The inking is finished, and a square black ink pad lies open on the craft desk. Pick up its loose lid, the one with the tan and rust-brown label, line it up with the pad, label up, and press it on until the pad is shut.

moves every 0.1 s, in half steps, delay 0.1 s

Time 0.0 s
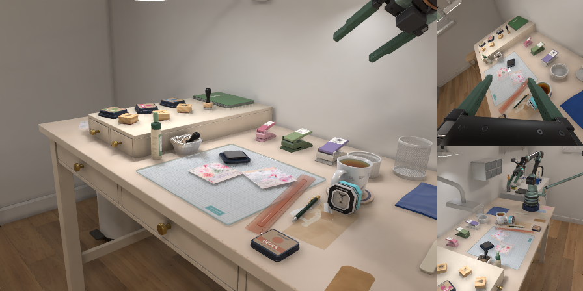C520 R564514445456560567588544519080

hold
R494504497495504507500
R481510490486512517500
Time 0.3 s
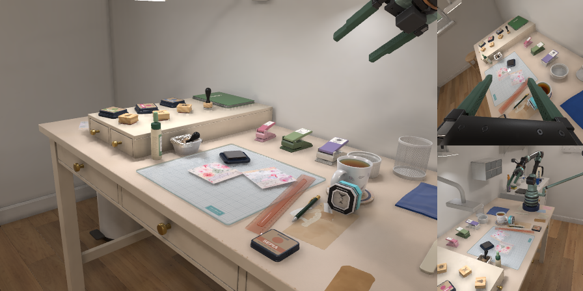C520 R564514445456560567588544518080

R466518481473520531500
R455526472464528542500
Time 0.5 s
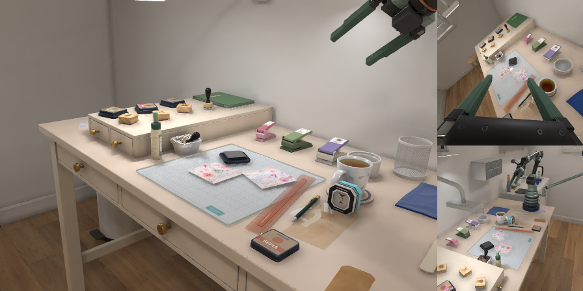C520 R562515443455561565585552511080

R449534465456534548500
R446542463452536547500
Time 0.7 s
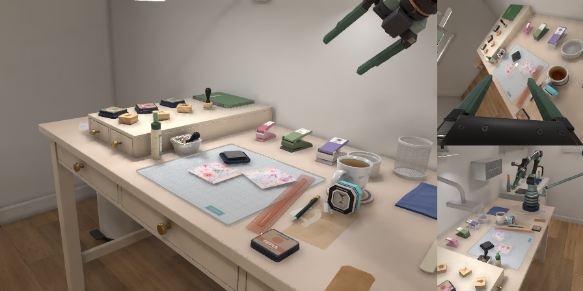C520 R556519439451563560572568488080

R448548461450538545500
R450552458446540543500
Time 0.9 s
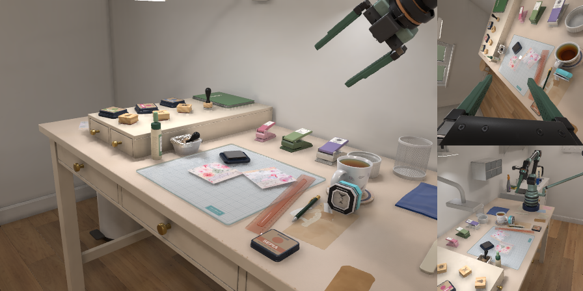C520 R551524436448565556558575467080

R452558456445542539500
R454564456445542535500
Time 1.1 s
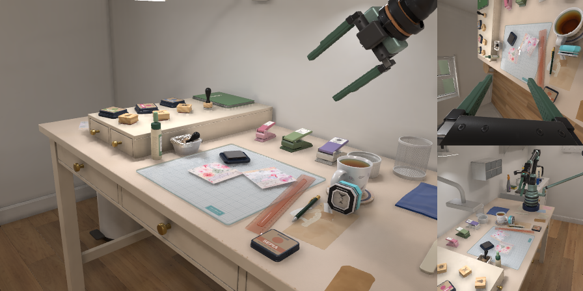C520 R547529433447567552544574450080

R456570454445544531500
R455574452442546529500
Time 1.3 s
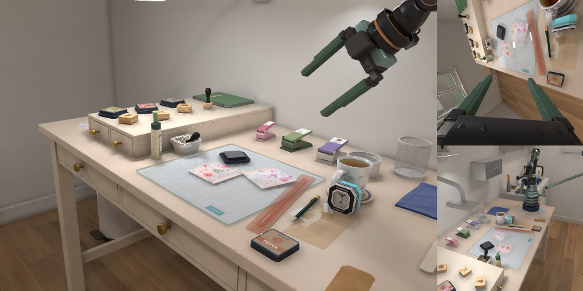C520 R542536428446570547527567430080

R459582450444548525500
R461590447444550521500
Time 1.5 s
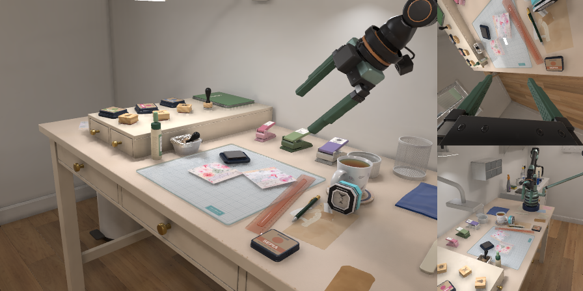C520 R538544424446574541508553415080

R465596449446550519500
R469598451449548515500
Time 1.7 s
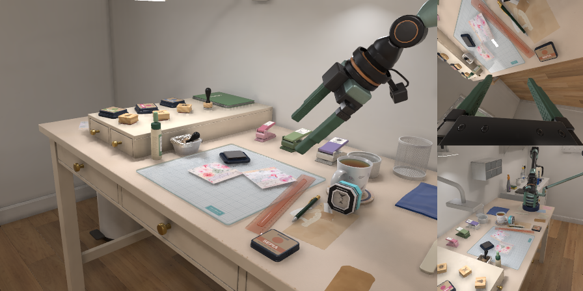C520 R534553419447578535488534407080

R473600452455546510500
R476602454458542506500
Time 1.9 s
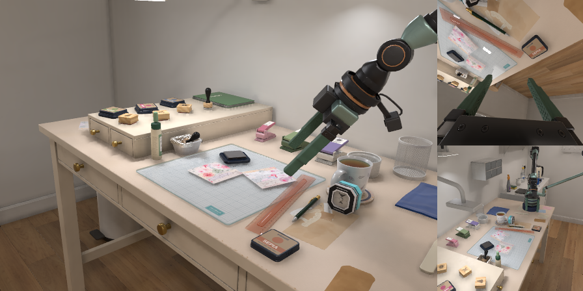C520 R531564414449581530471517406080

R482600459464538503500
R487594465472530503500
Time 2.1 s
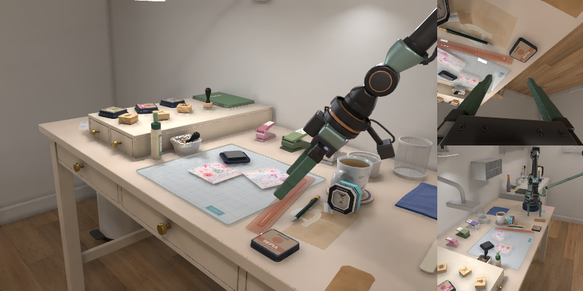C520 R529577409452585524455500411080

R492580475482520502500
R495556484490512501500
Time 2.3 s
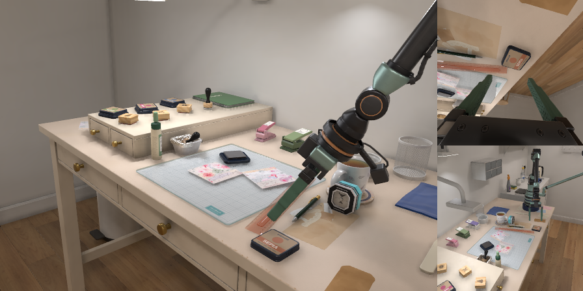C520 R528584407454586522448494415080

R499532492
R500518496498502500500
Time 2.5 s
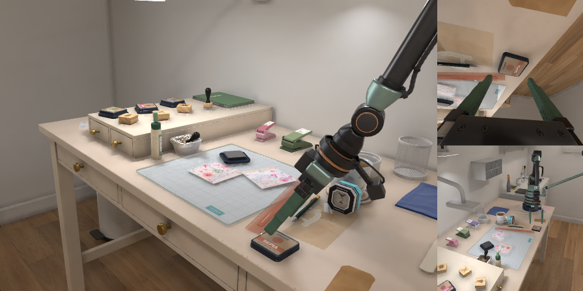C520 R528590406454586522445492417080

R500510498
R500504498
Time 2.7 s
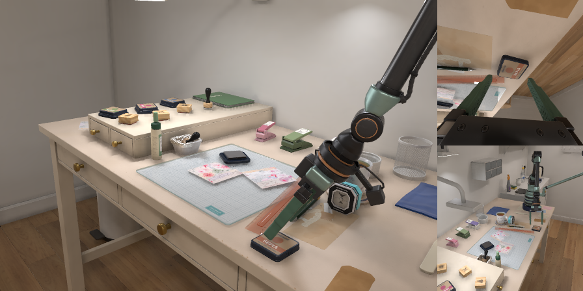C520 R527591405454586521445491417080

hold
R500502500
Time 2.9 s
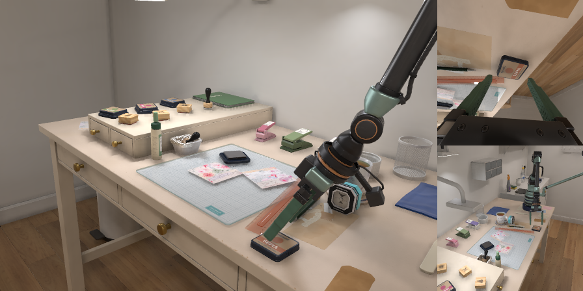C520 R528591405454586521445491417080

hold
hold
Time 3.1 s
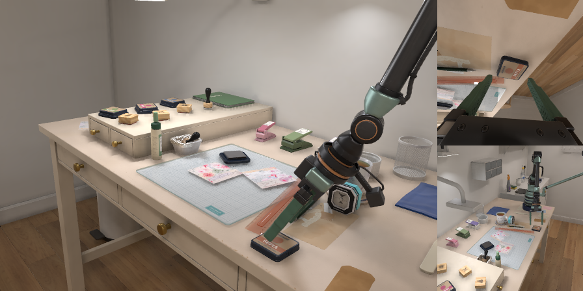C520 R527592405454586521445492417080

R500502500
R496510496495500494500
R491522493493500491500
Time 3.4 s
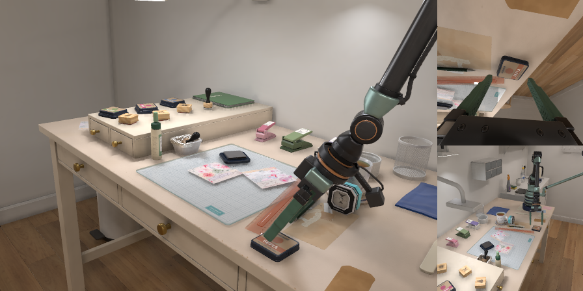C520 R527592405454586521445492417080

R493530495498498496500
R498532498505494506500
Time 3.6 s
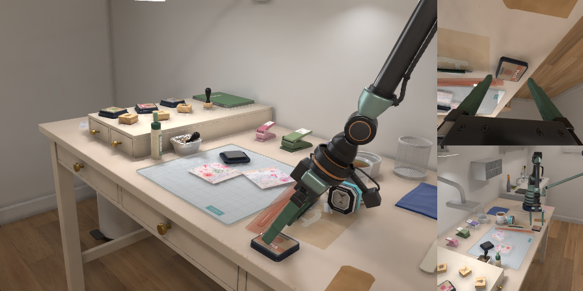C520 R527594405457588519445492417080

R500522500511492513500
R500510500514490517500
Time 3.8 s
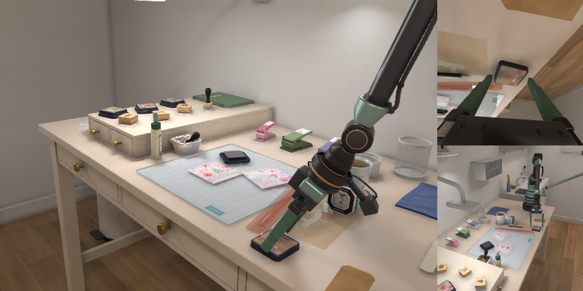C520 R526597404456588520446492416080

R500502500511492515500
R500498500509494509500
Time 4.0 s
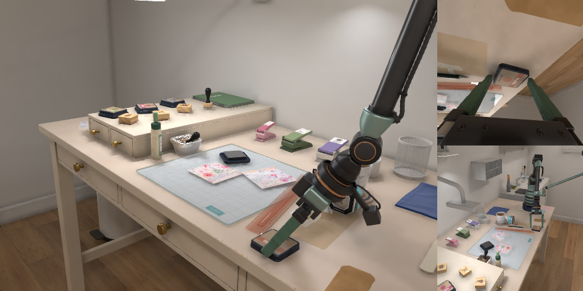C520 R526599404450584523450493414080

R500498500
hold
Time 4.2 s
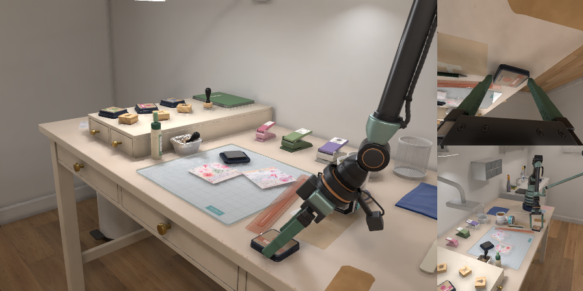C520 R526598404446581524452494413080

hold
R500500500500500500460
R500500500500500500460
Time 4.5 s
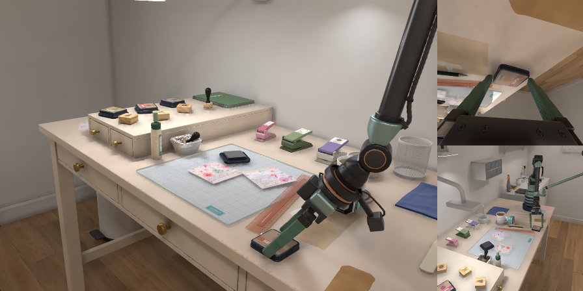C520 R526598404446581524452495412080

R500500500500500500460
R500500500500500500460
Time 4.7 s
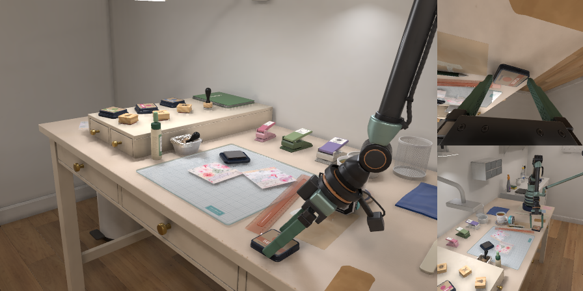C520 R526598404446581524452495412068

R500502500500500500490
R500502500500500500490
R500502500500500500490
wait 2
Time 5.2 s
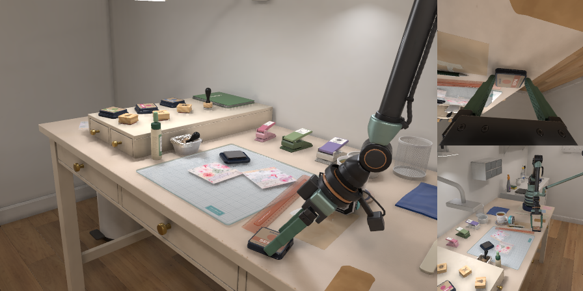C520 R526598404446581524452495412067

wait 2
R497482512498504500500
R495466533498510500500
R490460565498518500500
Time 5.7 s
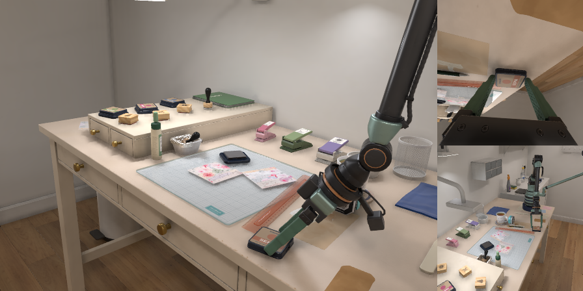C520 R526596406447581525451494413067

R489466593498524500500
R488472610498526500500
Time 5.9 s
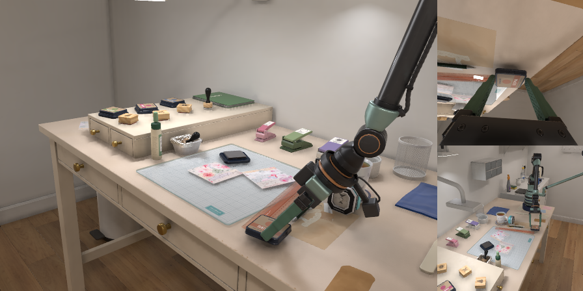C520 R525592413448581528445493417067

R489480620498528502500
R489488620498526502500
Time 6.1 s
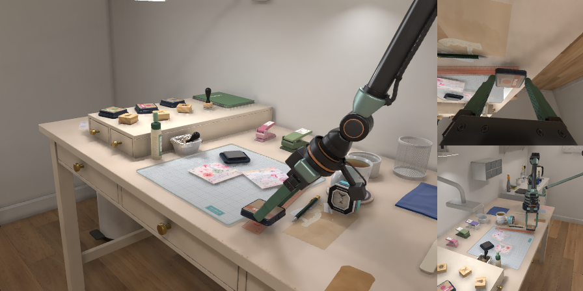C520 R524590422450581531439493421067

R489492620498524500500
R489492620498522500500
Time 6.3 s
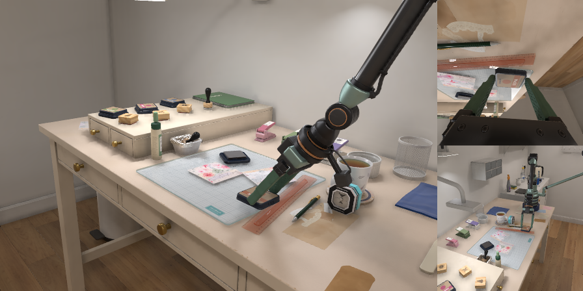C520 R522588434453581535432492427067

R489494620498522502500
R489498618498522502500
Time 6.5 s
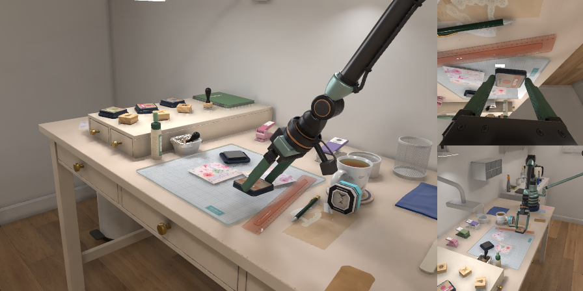C520 R521587446456582537426491433067

R489500620498520502500
R489500618498518502500
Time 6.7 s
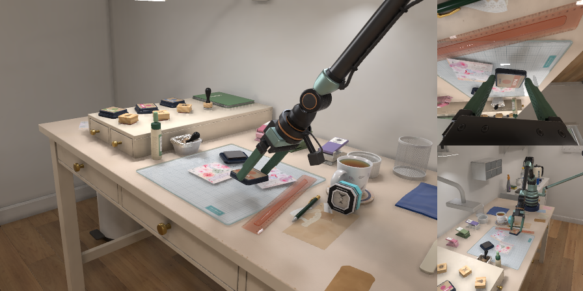C520 R519587461459582540420489441067

R489500618498516502500
R487502616498516502500
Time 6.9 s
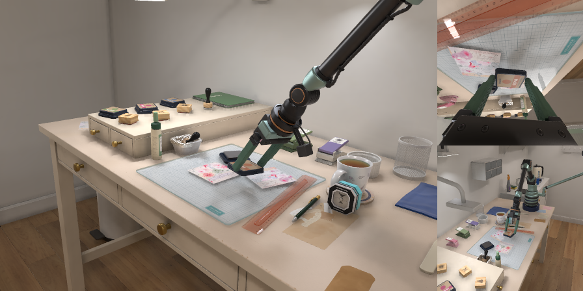C520 R518587470461582542417489445067

R487502616498516502500
R488504608498514502500
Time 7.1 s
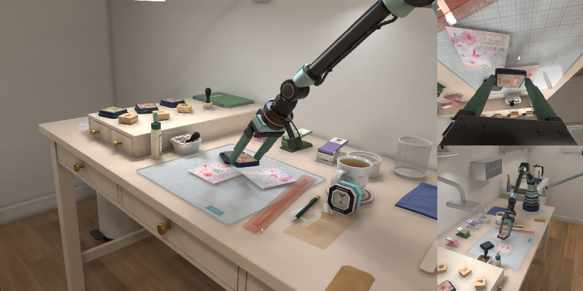C520 R516587482463582543414488450067

R489504599500512502500
R491502579500508502500
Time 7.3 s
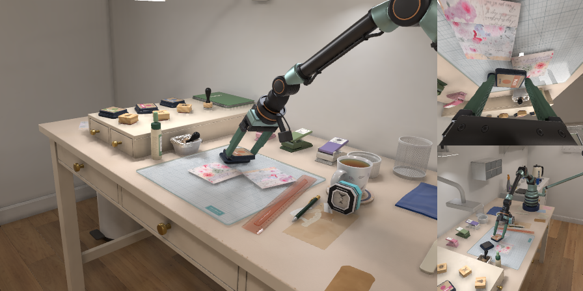C520 R515587494465583544412487455067

R493502557500506502500
R495502537500504502500
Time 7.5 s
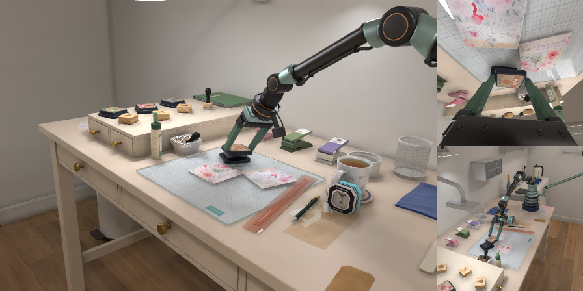C520 R514587502466583545410487458067

R496502520
R497500512
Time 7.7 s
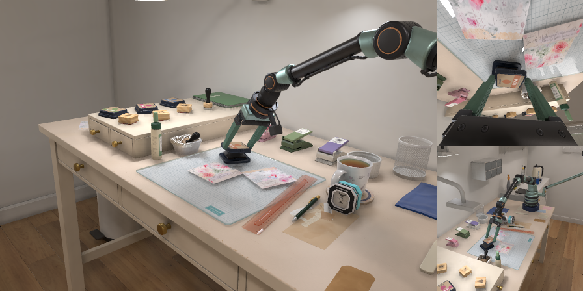C520 R513588507467583546410486460067

R499500506500500500500
hold
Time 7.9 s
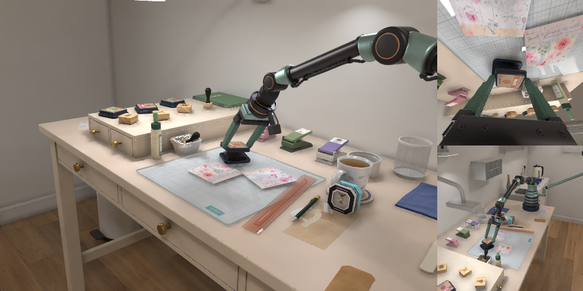C520 R513588508467583546410486460067

hold
R500502500
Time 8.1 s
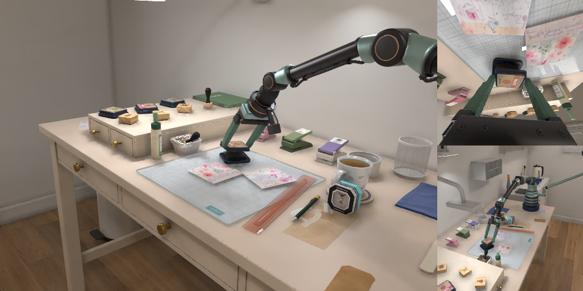C520 R513588508467582546410486460067

hold
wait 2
R501510510500502500500
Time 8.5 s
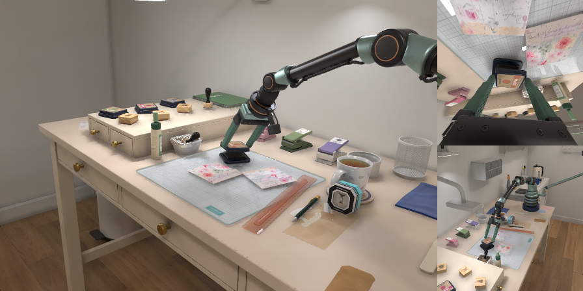C520 R513588508467582546410486460067

R504522518498504500500
R503528514
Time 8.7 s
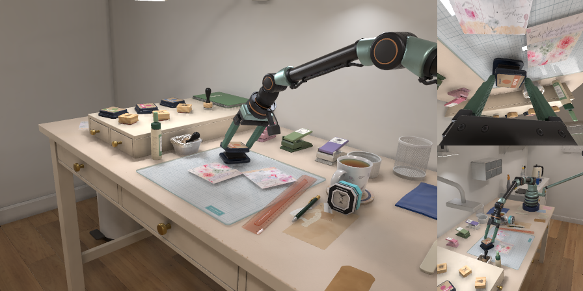C520 R513589509467583546409486460067

R501524506502500500500
R494516499506492497500
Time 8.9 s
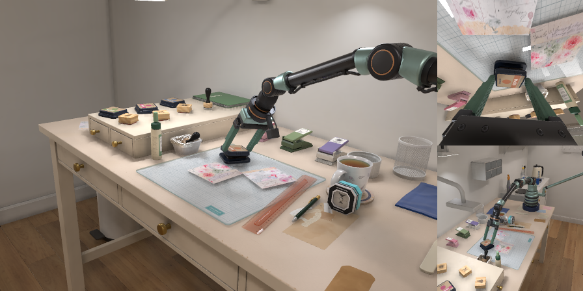C520 R514592510468583546409486461067

R487508495507482493500
R485502491509478489500
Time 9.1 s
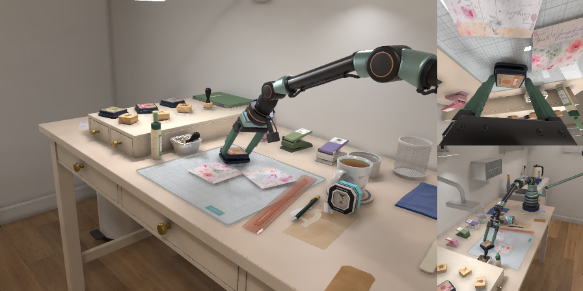C520 R513593510467582546410488458067

R487500491507478489500
R496500498505486493500
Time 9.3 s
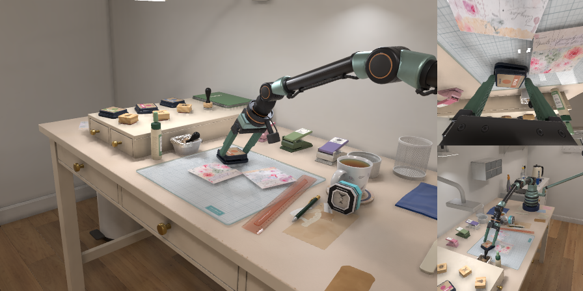C520 R511594509466582546414493450067

R509500505502496498500
R517500508500502500500
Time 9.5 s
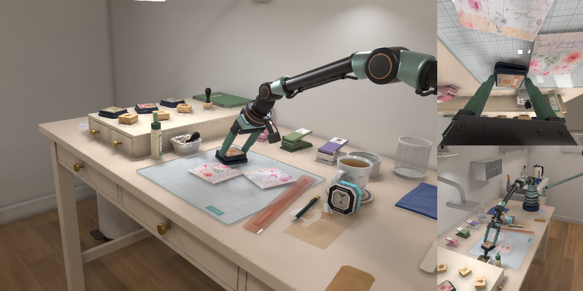C520 R511594509466582546416496446067

R517500508500504500500
hold
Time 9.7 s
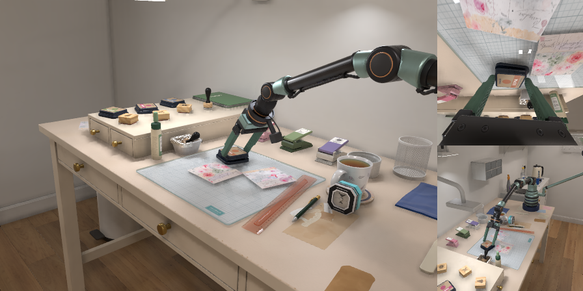C520 R513594510467582546415496448067

R502504502500500500500
R498508500
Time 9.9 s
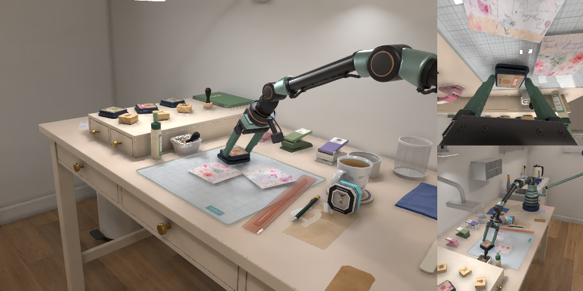C520 R514594511467582547415495448067

R498514498
R500518498
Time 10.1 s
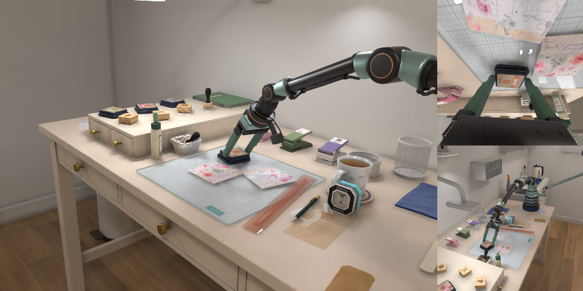C520 R513594511467582547415496448067

R502524498
R502526496
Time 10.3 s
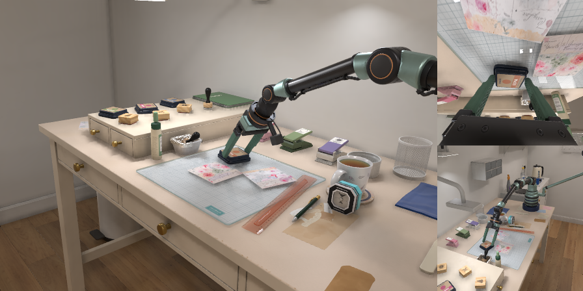C520 R513595511466581547415495448067

R503522494
R503510494
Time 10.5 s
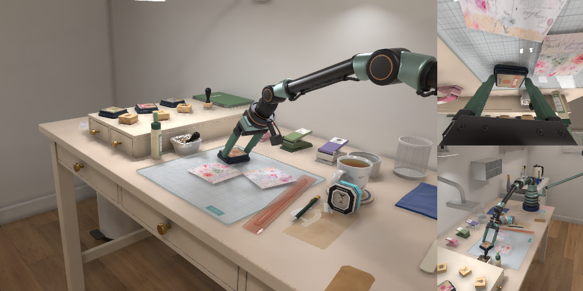C520 R513595511466581548415495448067

R503498494
R503494494
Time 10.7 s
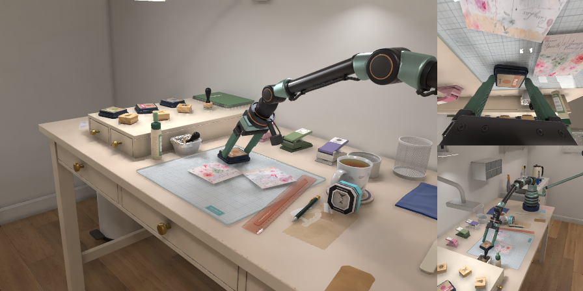C520 R513595511467582547415495448067

R502492500
hold
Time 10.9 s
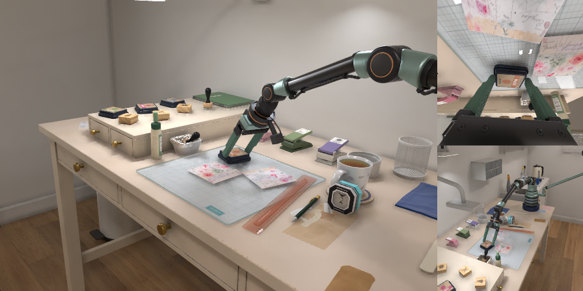C520 R513594510467582546415496448067

hold
hold
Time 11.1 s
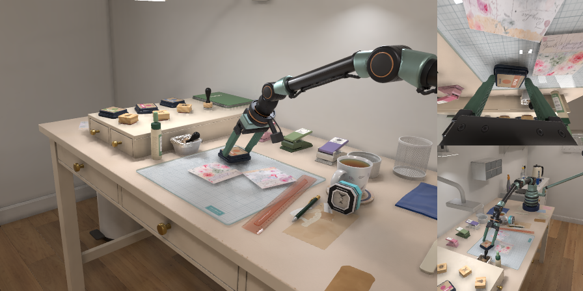C520 R513594511467582546415496448067

R500504500
R500506500500500500513
R500506500
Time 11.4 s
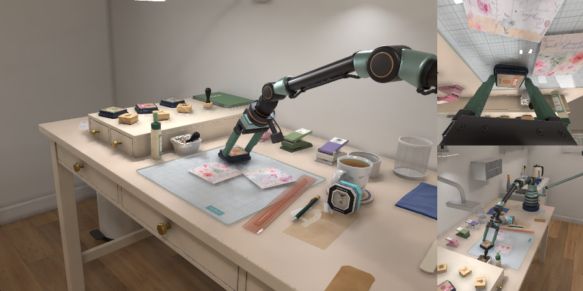C520 R513594511467582546415496448067

hold
hold
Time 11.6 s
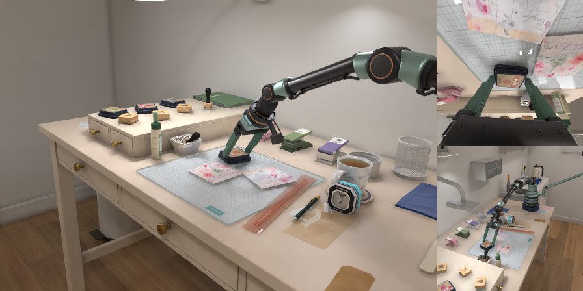C520 R513595511467582547415496448069

R500496498
R502478496
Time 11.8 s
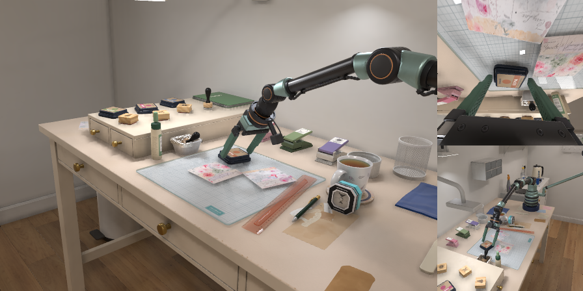C520 R513595511467582546415496448080

R505456491502500502500
R512440483507500505500
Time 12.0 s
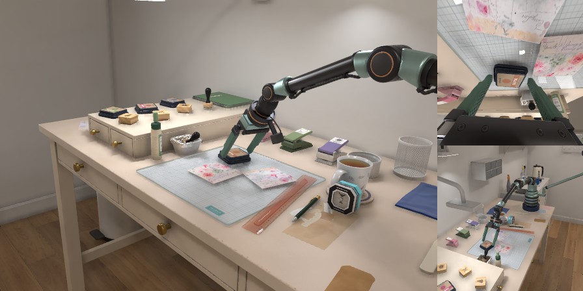C520 R514592510467582547415496448080

R521438472509500507500
R527438463511500507500
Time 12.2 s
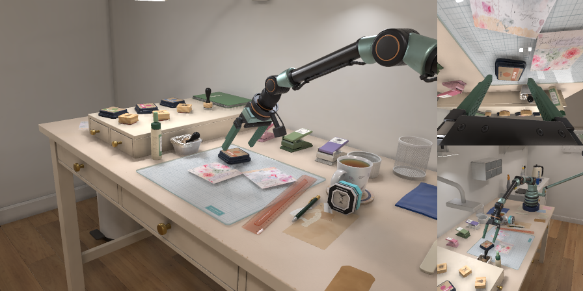C520 R515587509466581548415495448080

R532438457513500509500
R532446455513500509500
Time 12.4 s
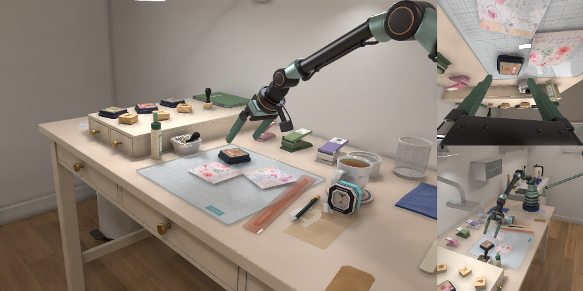C520 R517580505463577552415495447080

R527462463511500507500
R516478476507500505500
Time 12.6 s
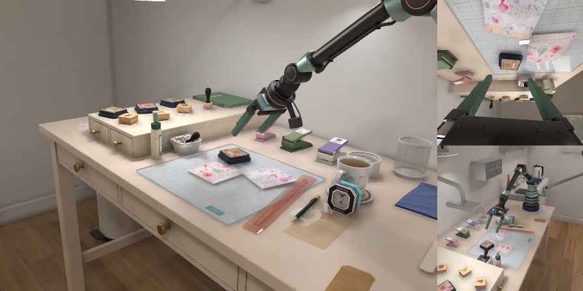C520 R521574500461573556415495447080

R507492489
hold
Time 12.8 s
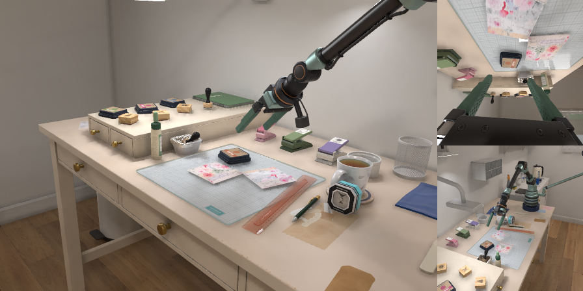C520 R523571497459570558415494447080

hold
hold
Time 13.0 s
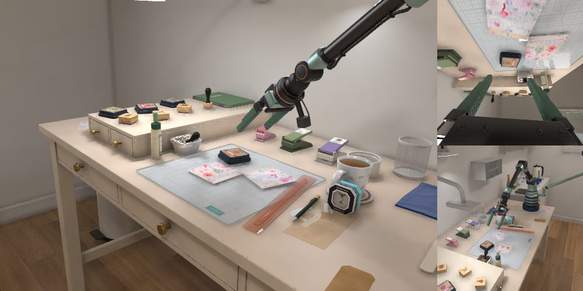C520 R523571497459571558415494447080

hold
hold
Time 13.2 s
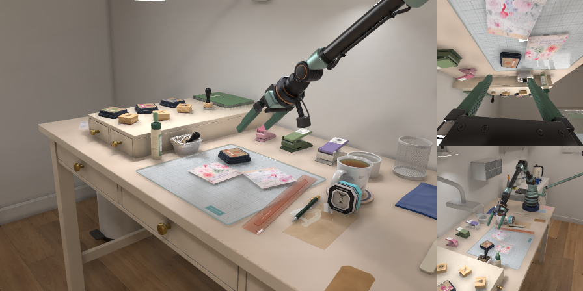C520 R523571497459571558415494447080

hold
hold
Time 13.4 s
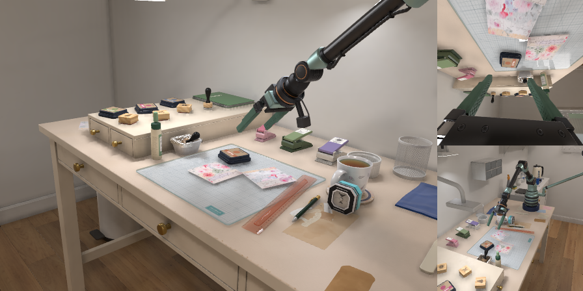C520 R523571497459571558415494447080

hold
hold
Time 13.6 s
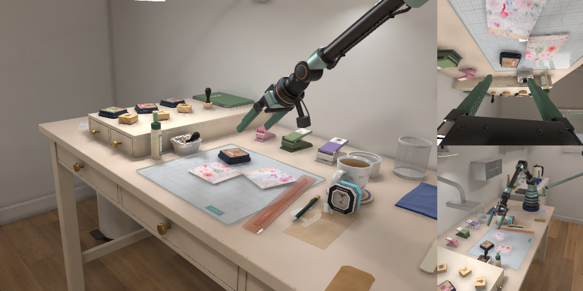C520 R523571497459571558415494447080

done
